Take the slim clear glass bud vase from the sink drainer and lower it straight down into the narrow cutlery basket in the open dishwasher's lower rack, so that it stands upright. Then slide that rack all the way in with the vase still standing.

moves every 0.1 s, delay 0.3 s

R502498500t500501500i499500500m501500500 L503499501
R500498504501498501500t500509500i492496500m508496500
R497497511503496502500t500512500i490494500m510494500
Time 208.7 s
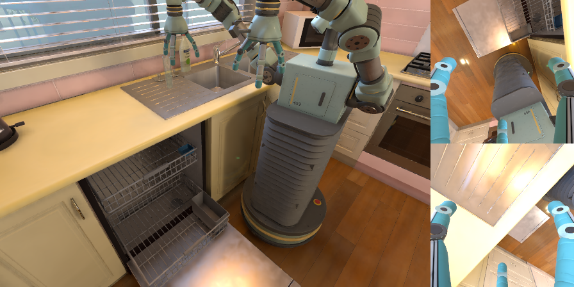C537 R458565489500600500578500438142t500418647i571541647m429541647e505525538 L528553412500600500422500562142t500582647i571459647m429459647e593524414

R492495521505491503500t500511500i491494500m509494500 L502500500
R488494530507487504500t500507499i491495499m509495499
R484494538509483505500t500506500i491495500m509495500
R482494543511481506500t500505500i491495500m509495500
R481496546512480506500t500506500i490494500m510494500
R481496546512480507500t500507500i496498500m504498500
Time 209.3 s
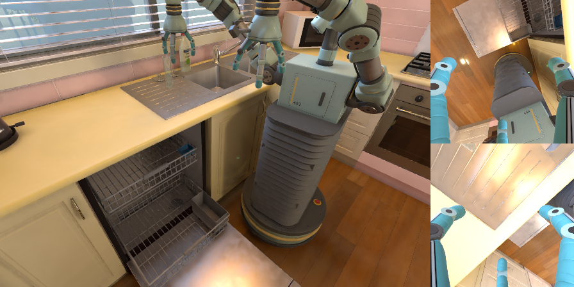C537 R455564494498600504583504444119t500432647i558534647m442534647e506524539 L529553412500600500422500562142t500582647i571459647m429459647e593524414

R481498546512480507500t500508500i496498500m504498500
R481500546512480507500t500508500i497498500m503498500
R481502547512480506500t500501500i493496499m507496499e503509521
R481503547512480506500t500510500i480488497m520488497
R481505546511480506500t500502500i501500500m499500500
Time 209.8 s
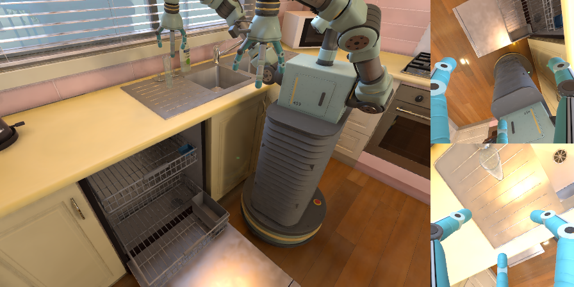C537 R447563513486598517594519471096t500442647i548528647m452528647e510523543 L528553412500600500422500562142t500582647i571459647m429459647e593524414

R482506543511481506500
R485506538510483506500i510506501m490506501
R488505530508487505500
R493502520505491503500
R497501510
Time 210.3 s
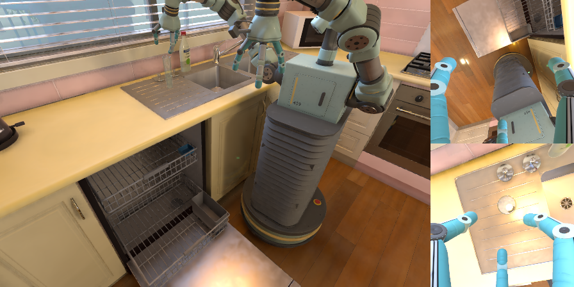C537 R438565532472592526596529502081t500449647i541523647m459523647e513527554 L528553412500600500422500562142t500582647i571459647m429459647e593524414

hold
hold
hold
hold
hold
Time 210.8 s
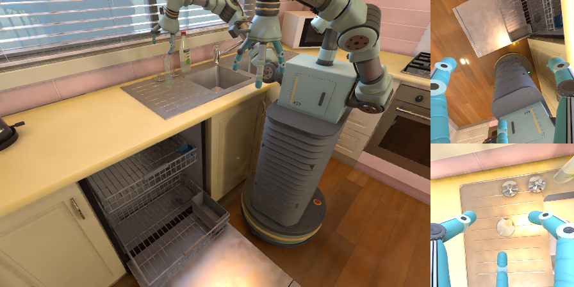C537 R434567540465589529593532516088t500448647i545526647m455526647e514529559 L528553412500600500422500562142t500582647i571459647m429459647e593524414

hold
R503496501
hold
hold
hold
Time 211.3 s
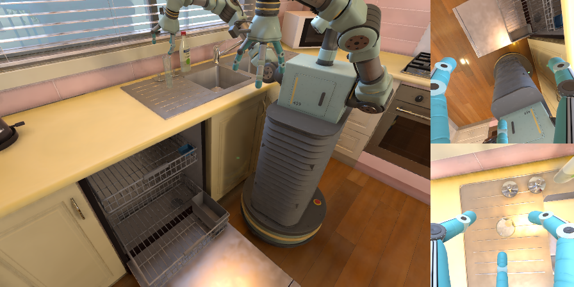C537 R434567540465589529593532516088t500448647i545526647m455526647e514529559 L528553412500600500422500562142t500582647i571459647m429459647e593524414

hold
R503506499t500505500i496497500m504497500
R504514498
R504525498t500505500i496498500m504498500
R503532499t500505500i496498500m504498500
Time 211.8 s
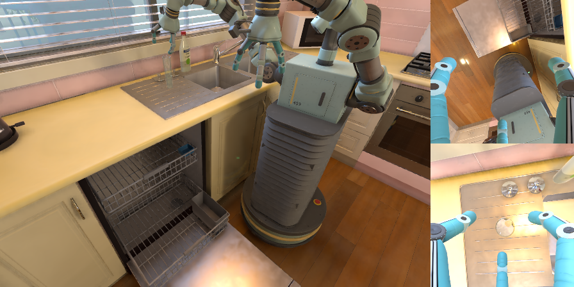C537 R434566540465589529593532516088t500448647i545526647m455526647e514529559 L528553412500600500422500562142t500582647i571459647m429459647e593524414

R501536500t500505500i496498500m504498500e489523514
R500536501t500505500i496498500m504498500e489524513
R500531501t500505500i496498500m504498500e489522510
R500525501t500505500i496498500m504498500
R501515501t500505500i496497500m504497500
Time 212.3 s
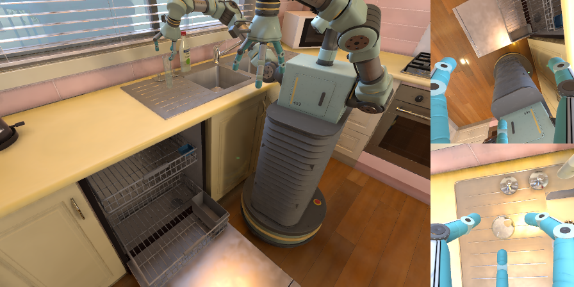C537 R435576540465589529593532516074t500456647i539523647m461523647e513534563 L528553412500600500422500562142t500582647i571459647m429459647e593524414

Rt500506500i496497500m504497500
Rt500506500i495497500m505497500
Rt500506500i495498500m505498500
Rt500506500i495498500m505498500
Rt500506500i495497500m505497500
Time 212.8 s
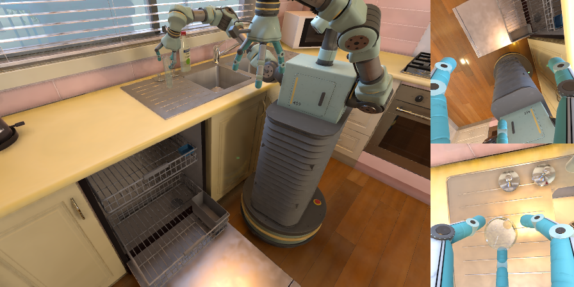C537 R434586540465589529593532516060t500464647i534519647m466519647e511541567 L528553412500600500422500562142t500582647i571459647m429459647e593524414

Rt500506500i496497500m504497500
Rt500506500i496497500m504497500
Rt500501500i498499500m505497500
Rt500504498i495497498m505497498
R501496500t500510496i487493495m512493495 L503498501
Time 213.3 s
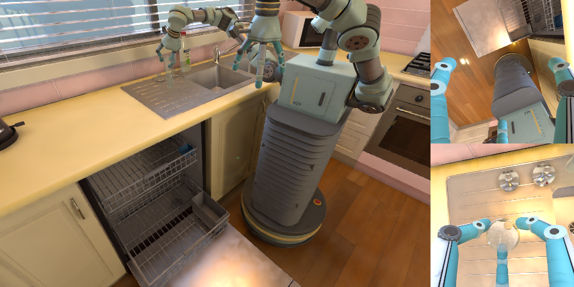C537 R434586540465589529593532516043t500473647i527516647m473515647e510541567 L528553412500600500422500562142t500582647i571459647m429459647e593524414

R501491500t500513494i484491493m515492493e498494498 L503493501e498495501
R502483500t500512495m514492494e498486499 L503485501e498487501
R502475500i485490494e498478499 L503476500e497479502
R503468500m514492494e499472498 L503468500e494475506
R502465500t500512496i484489493m515492494e499470497 L502466500e493474508
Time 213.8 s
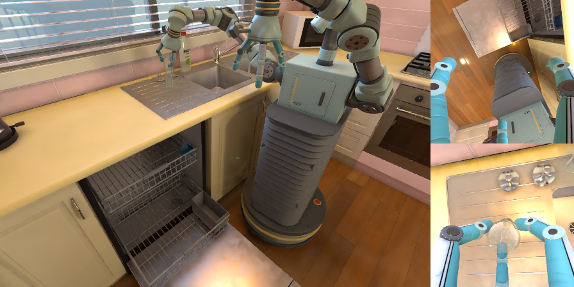C537 R434586540465589529594532516038t500476646i525515646m476514646e510540567 L528553412500600500422500562142t500582647i571459647m429459647e593523414

R502465500t500512495i483488492m516491493e499469497 L502467501e493474507
R501468500t500514495i481487491m518490492e498471498 L502470500e495474504
R502470500t500515494i480486490m519490491e498473498 L502472500e497474501
R502470500e497473499 L503472500e497474501
R502470501e498474499 L503472500e497474501
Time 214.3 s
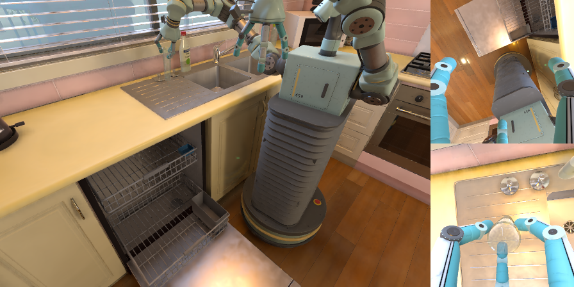C537 R434574540465589529593532516037t500476646i525515646m476514646e511529566 L528541412500600500422500562142t500582647i571459647m429459647e592513416

R502470501e498473499 L503471501e497474502
R502471501e497473499 L503472501e497474501
R502472500e497474499 L503474501e498474499
R502477500e496477500 L503479500e500475494
R502485500 L503486500e500483495
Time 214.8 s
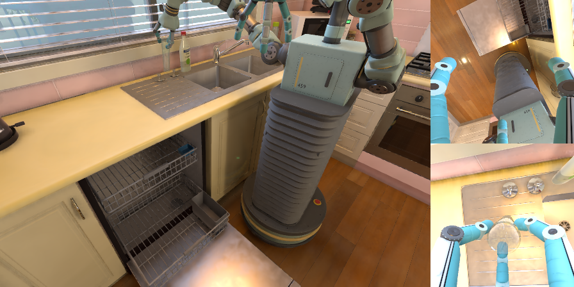C537 R434562540465589529593532516037t500477646i525515646m477514646e511518566 L528530412500600500422500562142t500582647i571459647m429459647e592502416

R502492500
hold
hold
hold
hold
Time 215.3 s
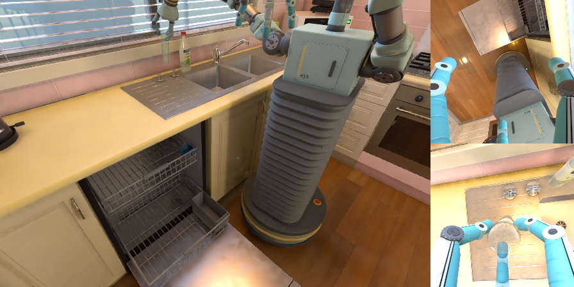C537 R434555540465589529593532516037t500477646i525515646m477514646e510509567 L528522412500600500422500562142t500582647i571459647m429459647e593492414

R511500497498499500500
R520505493495497499500
R534511488491494497500
R544516483487491495500
R553519477485489494500
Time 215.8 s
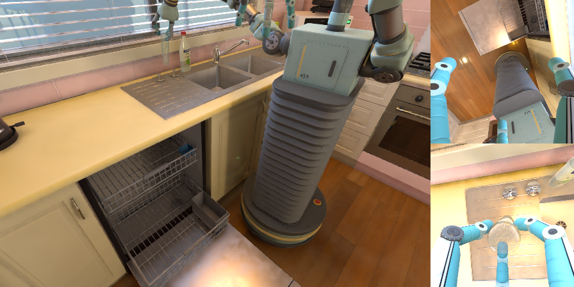C537 R435555540465589528593532516037t500477646i525515646m477514646e511509567 L528522412500600500422500562142t500582647i571459647m429459647e593492414

R558521472483487494500
R559522467483485495500e513538530
R558521463483483496500e510541527
R555521459484481497500e504541520
R552520455485480498500e499538514
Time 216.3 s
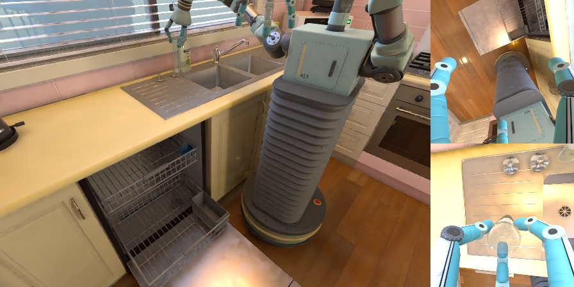C537 R451562532468594509593530522037t500477646i525515646m477514646e517517579 L529522412500600500422500562142t500582647i571459647m429459647e593492414

R548519450487480499500e490535506
R543517445488479500500
R536517440490480500500
R530517437492481500500
R522519435495484500500
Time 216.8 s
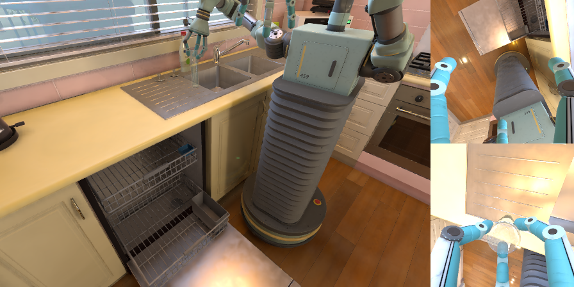C537 R473572514472594480586533538037t500477646i525514646m477514646e520533587 L529522412500600500422500562142t500582647i571459647m429459647e593492414

R516521434497487499500
R511524435500492498500i479487490m517489492
R508528436502497496500
R505532438503502494500e445557416
R504537439505506492500
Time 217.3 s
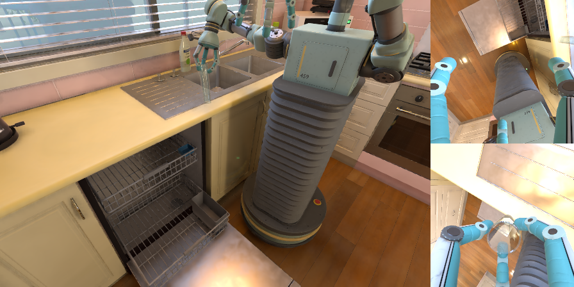C537 R484580488479591465574538555037t500477646i525514646m477514646e502544576 L529522412500600500422500562142t500582647i571459647m429459647e593492414

R503541441507510491500
R502545444509513491500
R502549448511516491500
R501552451512517492500
R501555455513519492500
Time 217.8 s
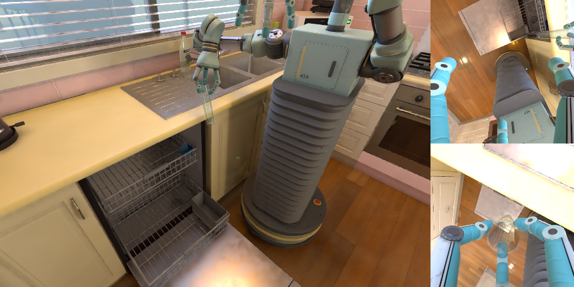C537 R485594463487595470578528555037t500477646i525514646m477514646e481565544 L528522412500600500422500562142t500582647i571459647m429459647e593492414

R502556459514519493500e499517443
R503559463515519495500e502513444
R504560466515519497500e504509445
R505563470516518499500e508513445
R507565473516517500500e511514445
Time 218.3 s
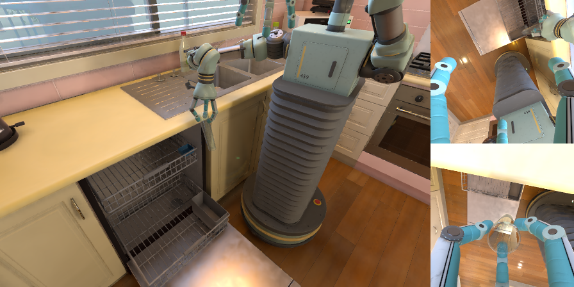C537 R486616444495599489592509538037t500477646i525515646m477514646e477577516 L528522412500600500422500562142t500582647i571459647m429459647e593492414

R509567478516515502500e515516444
R511568481516513504500e519518444
R512568486516511506500e523520445
R513569489515510507500e527521446
R514569494514509508500
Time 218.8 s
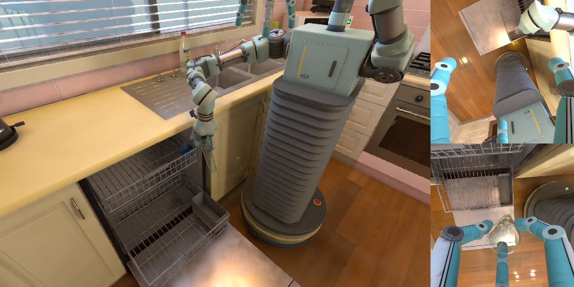C537 R487643432498599513599500514037t500477646i525515646m477513646e480582494 L528522412500600500422500562142t500582647i571459647m429459647e593492414

R515569497513508509500e537530452
R515570500511508510500e542537458
R515570503509508510500t501515494i479486489m518490492e545538462
R514570507506509510500e547541470
R513569510503511510500
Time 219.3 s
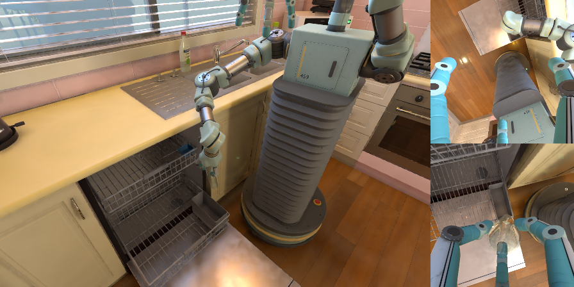C537 R492672428493593535600507500037t500477646i525515646m477513646e490591473 L528522412500600500422500562142t500582647i571459647m429459647e593492414

R511568514498513510500
R509566516494515509500
R506558518491516507500
R503549517489516505500
R501535515489513503500
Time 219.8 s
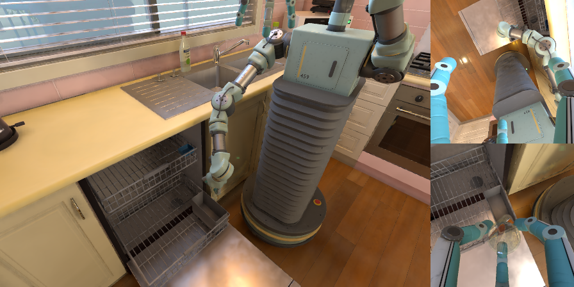C537 R497701431487588545597521488037t500476646i525515646m477513646e509608462 L529522412500600500422500562142t500582647i571459647m429459647e593492414

R500523511491510502500
R500511507
R501504503497503501500
hold
hold
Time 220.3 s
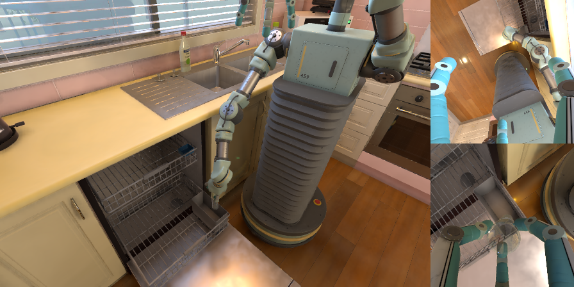C537 R498721436489593536591524465037t500476646i525515646m477513646e516619467 L528522412500600500422500562142t500582647i571459647m429459647e593492414

Rt501515493i479485489m517491492
hold
R501499501 L502501501
R501504501t501515494i480486490e502507498 L502506501e497510500
R501511501e502515498 L503514501e497517500
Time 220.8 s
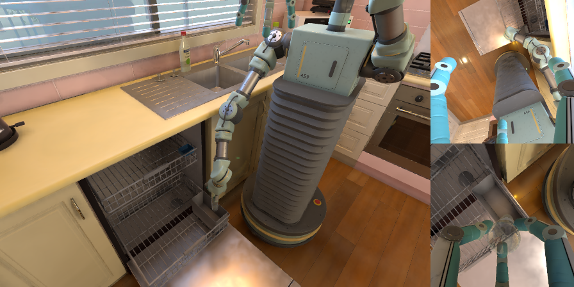C537 R498723437489594534589524462037t500476646i525515646m477513646e516620468 L529522412500600500422500562142t500582647i571459647m429459647e593492414

R501520501e503523497 L503523500e498525498
R501527500e508528494 L503530500e500529495
R501529500e509529493 L503531500e500530495
R501527500e507529495 L503529500e499530497
R501524501e503527497 L503526501e498529499
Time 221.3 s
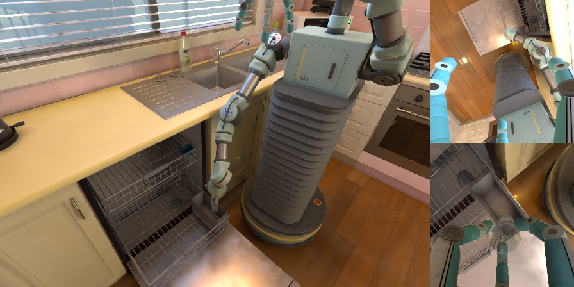C537 R498727437489594534590524462037t500477646i525514646m477514646e516624468 L528526412500600500422500562142t500582647i571459647m429459647e593495414

R501523500e503526497 L503525501e498528500
R501523501e503526497 L503525501e498528500
R501523500e503526497 L503525501e498528500
R501524500e503527497 L503525500e498529500
R501525501e503527497 L503526501e498529500
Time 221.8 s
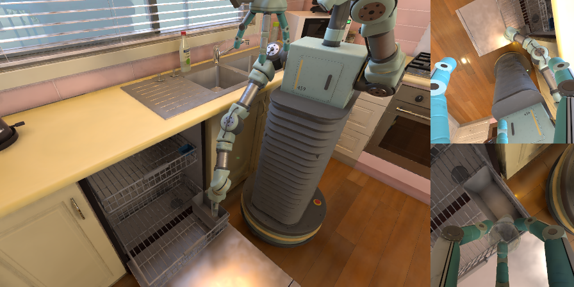C537 R498739437489594534590524462037t500476646i525514646m477514646e518635467 L528538412500600500422500562142t500582647i571459647m429459647e593507413

R501524501e501527498 L502525500e497529500
R501522501e499526499 L502524501e497529501
R501517500e493523503 L502520501e495528506
R501511500e492517503 L503513501e495522507
Re495510502
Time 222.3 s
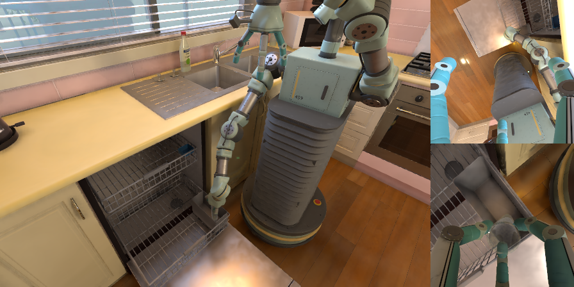C537 R498750437489594534590524462037t500476646i525514646m477514646e519646467 L529549412500600500422500562142t500582647i571459647m429459647e594517412

hold
hold
Rt501515494i479486489m516491493
L502501500
R501498501
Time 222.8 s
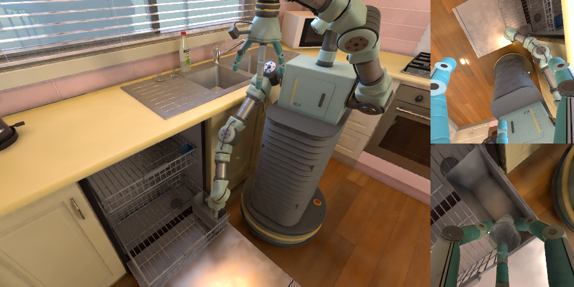C537 R498755437489594534590524462037t500476646i525514646m477514646e516653469 L529554412500600500422500562142t500582647i571459647m429459647e593524415

R501499501
R501503501499500500500t501515494
R501508501497500500500t501515494
R501511501t501515494
R501511501t501515494
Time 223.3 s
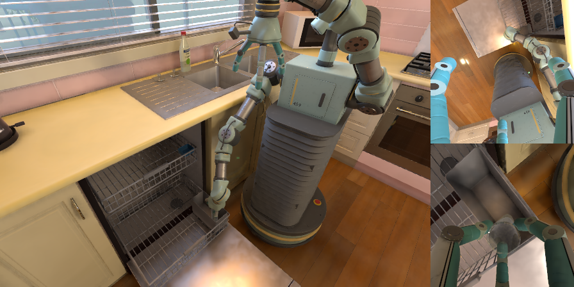C537 R498755437489594534590524462037t500476646i525514646m477514646e516653468 L529554412500600500422500562142t500582647i571459647m429459647e593524414

R501507501t501515494
Rt501515494
Rt501515493
Rt501515494i480487490
Rt501515494
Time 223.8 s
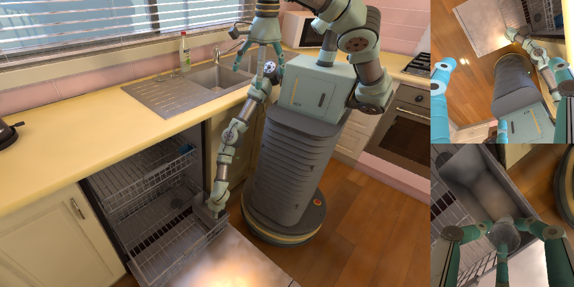C537 R498760437489594531590523462037t500476646i525514646m477513646e520655467 L529554412500600500422500562142t500582647i571459647m429459647e593524414

Rt501514494i481487490m515492494
Rt501507497i490494496m507496497
R501497502t500499500i500500501m500500501
Rt500499500i501501500m499501500
R501496502t500498500i502502500m498502500
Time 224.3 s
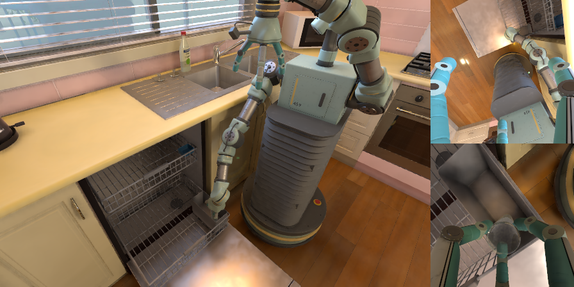C537 R498760437489594531590523462037t500476646i525514646m477513646e520655467 L529554412500600500422500562142t500582647i571459647m429459647e593525414

R501494502t500497500i503502500m497502500
R501490501500500501500t500489500i507505500m492505500
R504483498501499502500t500486500i510506500m489506500
R508476495502498503500i506504500e481486502
R517476489503494506500t500494500i503502500m495503500e489485491
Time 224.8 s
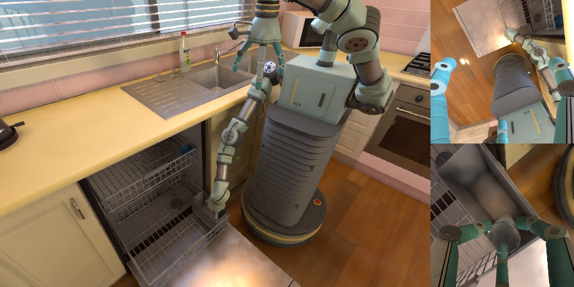C537 R498759437489594531590523462043t500473646i528516646m474515646e519655468 L528554412500600500422500562142t500582647i571459647m429459647e593525414

R526483482503489509500e506488477
R532492476503484510500e522493468
R532497471501481510500e530496466
R529499471500479509500
R526499471499478508500
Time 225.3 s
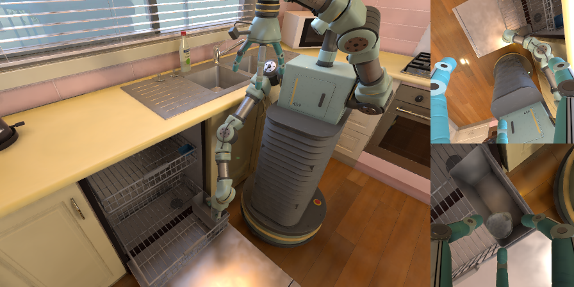C537 R502752434482593532590529467067t500458647i536520646m464521646e514650467 L528554412500600500422500562142t500582647i571459647m429459647e593525414

R525500473499477508500e530500478
R524501475499477508500e530501480
R522505479499478507500
R519510485499480507500
R515515493499484505500
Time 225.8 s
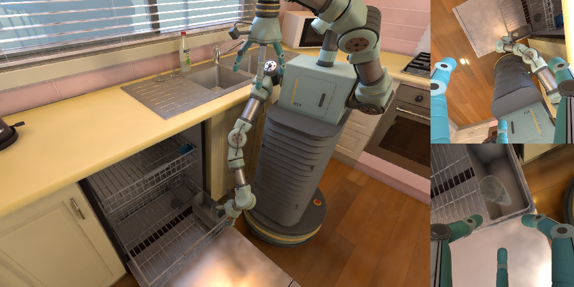C537 R513752422462589525591541494067t500458647i536521646m464521646e525649456 L529554412500600500422500562142t500582647i571459647m429459647e593524414

R510518501499489504500
R505514505
R503509506500497501500
hold
hold
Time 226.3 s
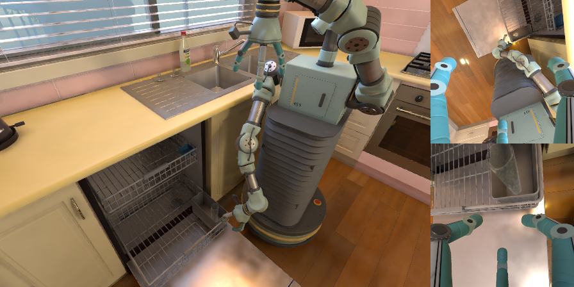C537 R519757416449585512586548517067t500458647i536521646m464521646e536652453 L529554412500600500422500562142t500582647i571459647m429459647e593525414

hold
R500498500
hold
L502500501
R501503501e502506500 L502505501e498507499
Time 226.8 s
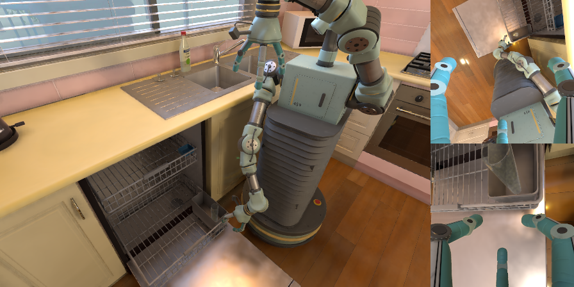C537 R520759417448585511585549519067t500458647i536521646m464521646e538654454 L529554412500600500422500562142t500582647i571459647m429459647e593525414

R501512501e502514500 L502513501e498515500
R501522501e505524500 L502523501e499524498
R500530500e510531501 L502531501e500529495
R500531500e510533501 L502532501e501531494
R500530500e507532501 L502531500e500530496
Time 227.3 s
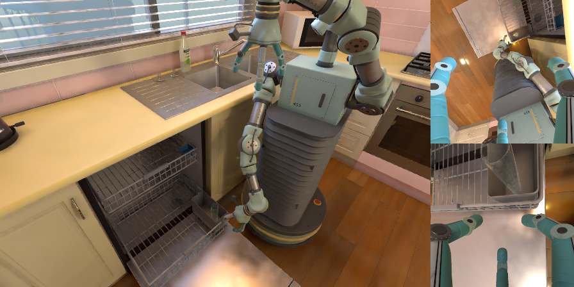C537 R520761417448585511585549519067t500458647i536521646m464521646e538656454 L529556412500600500422500562142t500582647i571459647m429459647e593526414

R500527501e503530500 L502528500e499530499
R501522501e495525499 L502523501e497529504
R501514501e490518498 L502515501e495524507
hold
hold
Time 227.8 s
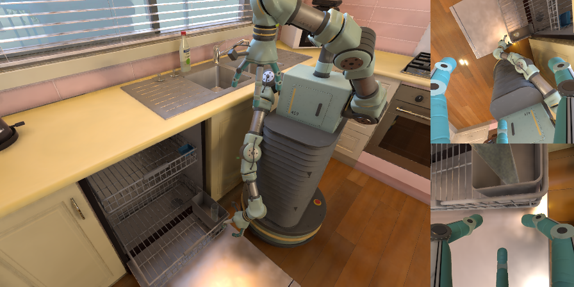C537 R520773417448585511585549519067t500458647i536521646m464521646e541668454 L529569411500600500422500562142t500582647i571459647m429459647e593537413

hold
hold
L501500501
hold
R498498500
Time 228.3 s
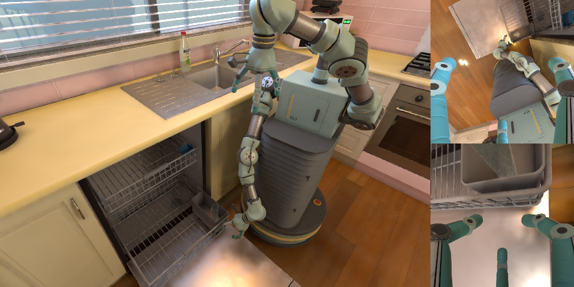C537 R520777417448585511585549519067t500458647i536521646m464521646e538672453 L529572412500600500422500562142t500582647i571459647m429459647e593543415

R490496499
R482493498501500501500
R475492499502500502500
R474493502502500502500
R476495507503500502500
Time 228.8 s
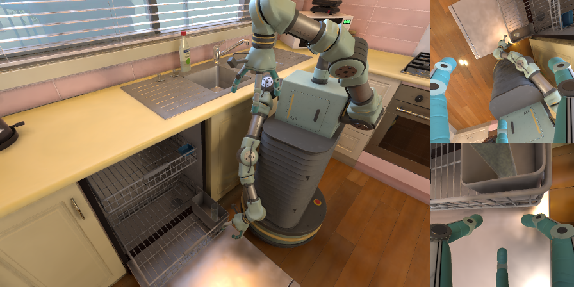C537 R519777417449585511585549519067t500458647i536521646m464521646e538672453 L529572412500600500422500562142t500582647i571459647m429459647e593543415

R478496512503499503500
R478498518503499503500
R474498524504499504500i503498500
R470499530504499505500
R466499534505499505500i504496500
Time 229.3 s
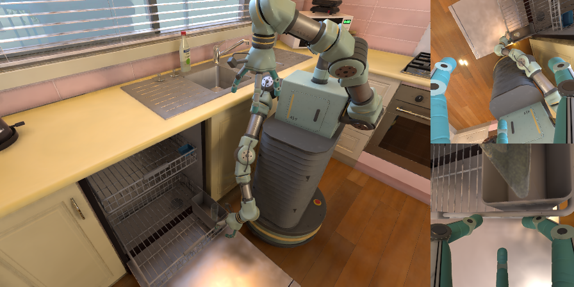C537 R510775418447584513584550521067t500458647i534523646m464521646e534671454 L529572412500600500422500562142t500582647i571459647m429459647e593543415

R463500538506499506500i505496501
R460500540507498506500
R459500542507498506500i506495501
R458500543507498506500i506494501
R457499543507499506500
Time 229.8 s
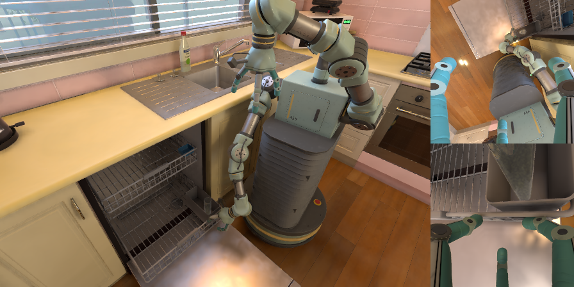C537 R498775429442579517581554525067t500458647i533524646m464521646e526671459 L529572412500600500422500562142t500582647i571459647m429459647e593543415

R458499543507499506500i506495500
R459499542507499506500
R461499540507498506500
R464499537506499505500
R468499533506499505500
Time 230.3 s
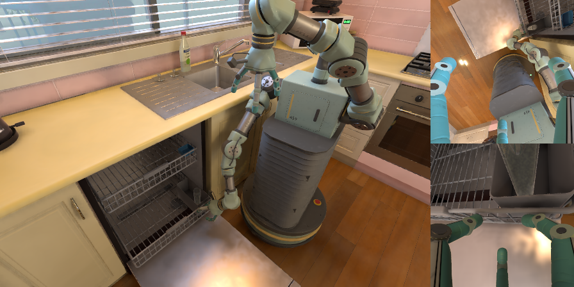C537 R482776445436573524576557531067t500458647i536521647m464521646e519672467 L528572412500600500422500562142t500582647i571459647m429459647e593543415

R473499529505499504500i505499500
R477499524504499503500
R482498519503499503500
R486498516503499502500i504500501
R489498512i504501501
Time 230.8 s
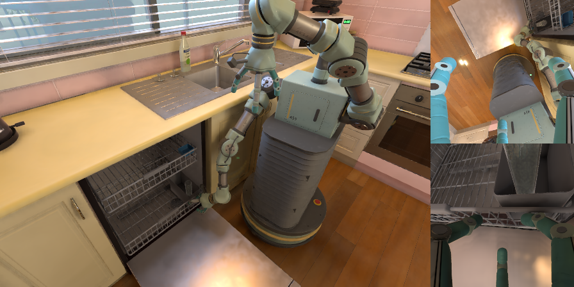C537 R468776460431566529572559537067t500458647i537519646m464521646e516674473 L528572412500600500422500562142t500582647i571459647m429459647e593543415

R492498509
R493498507501500501500i505501501
hold
Ri510500502
Ri512500502
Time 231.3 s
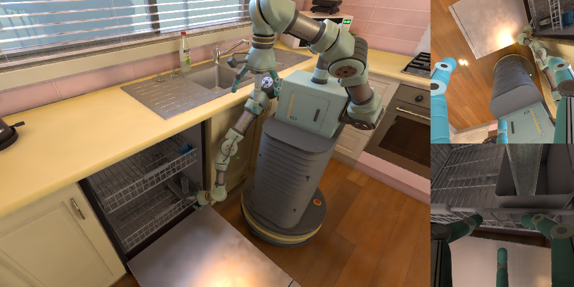C537 R462776465429564530570559539066t500458647i534520646m464521646e516675476 L529572412500600500422500562142t500582647i571459647m429459647e593543415

R497498504i513500502
Ri514500502
Ri515500503
Ri516500503
R494498507i517500503
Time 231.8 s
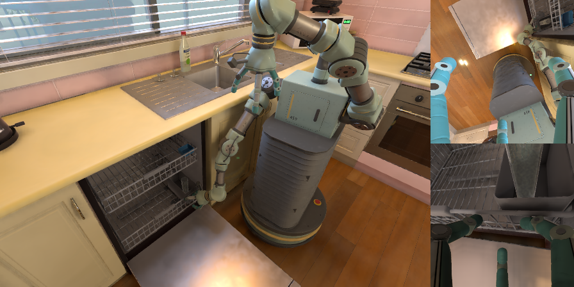C537 R462776465429563531570559539064t500458647i531521645m464521646e516676476 L529573412500600500422500562142t500582647i571459647m429459647e593543415

R491498510i518501502
R490498512i519501502
Ri521501502
R490499510i523501502
Ri525501503
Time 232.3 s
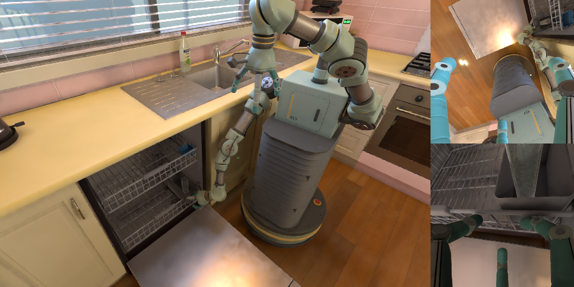C537 R462776465429564531570559539064t500458647i531521646m464521646e516675476 L529573412500600500422500562142t500582647i571459647m429459647e593543415

Ri526501503
Ri528501502
R493499508i529501502
R499498502498498501500i530501502
R508498493497498500500i532501502
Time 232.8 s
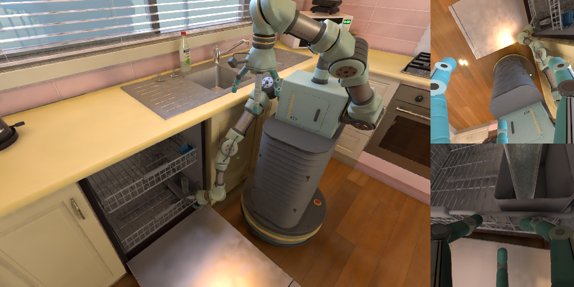C537 R462776466430564532571559539064t500458647i530521645m464521646e516675476 L529572411500600500422500562142t500582647i571459647m429459647e593543415

R520497481495499498500i532502501
R533497469495500496500i530502500
R541496460494500495500
R544497457494500495500i494500500
R536496464495500496500i480497500
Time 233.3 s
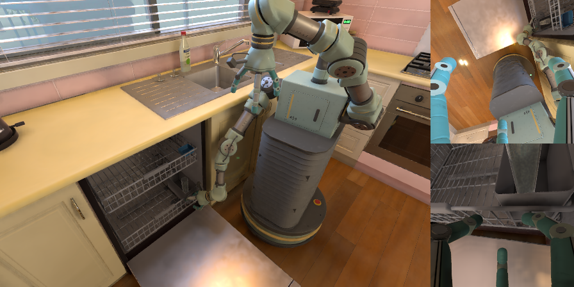C537 R464776463430565530571560537071t500458647i543520648m464521646e515674476 L528573412500600500422500562142t500582647i571459647m429459647e592543415

R528497473496500497500i478498499
R516498485i484500499
R508498494
R502498499
hold
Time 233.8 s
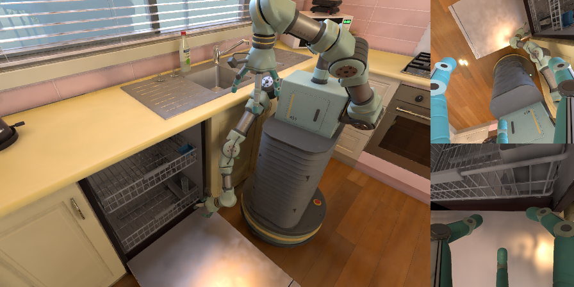C537 R479776449434571525575558533072t500458647i545520647m464521646e518672468 L529572411500600500422500562142t500582647i571459647m429459647e593543414

hold
hold
hold
hold
R499498501
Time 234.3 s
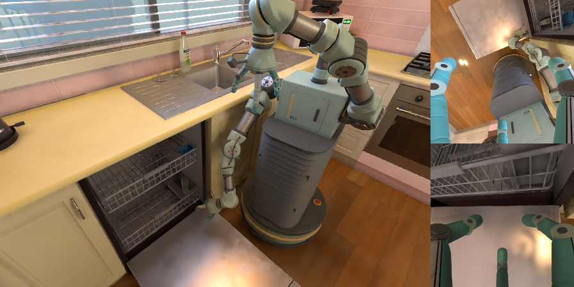C537 R481776447435572524575558532068t500458647i537521647m464521646e518672467 L529573412500600500422500562142t500582647i571459647m429459647e593543415

hold
hold
R500498500
hold
hold
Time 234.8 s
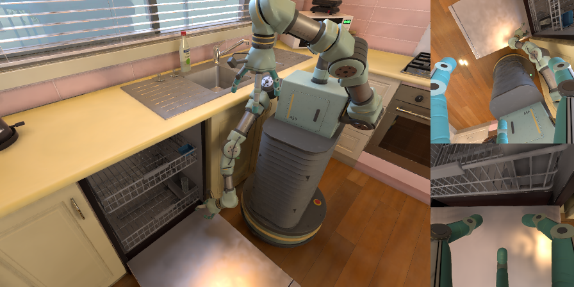C537 R480776447435572524575558532068t500458647i537521647m464521646e518672468 L529573412500600500422500562142t500582647i571459647m429459647e593543415

hold
hold
hold
hold
hold
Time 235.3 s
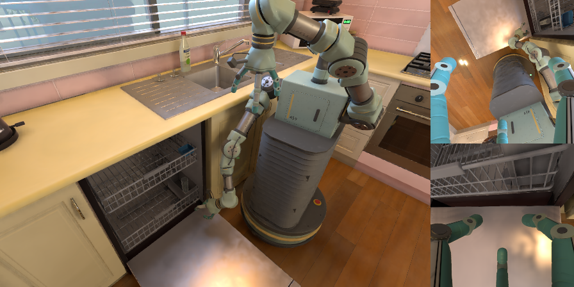C537 R480776447435572524575558532068t500458647i537521647m464521646e518672468 L528573412500600500422500562142t500582647i571459647m429459647e593543415

hold
hold
hold
hold
hold
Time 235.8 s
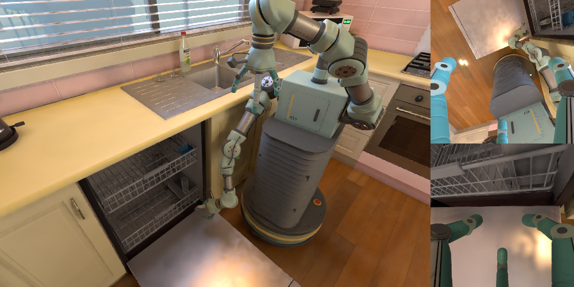C537 R480776447435572524575558532068t500458647i537521647m464521646e518672468 L528573412500600500422500562142t500582647i571459647m429459647e593543415

hold
hold
hold
hold
hold
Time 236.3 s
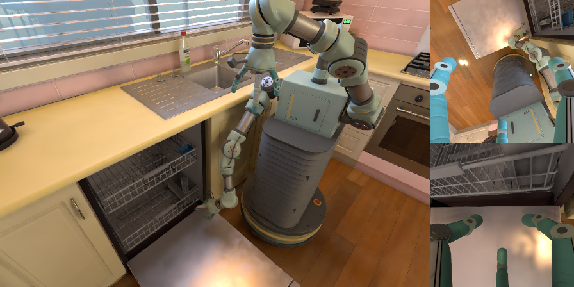C537 R480776447435572524575558532068t500458647i537521647m464521646e518672467 L528573412500600500422500562142t500582647i571459647m429459647e593543415

done
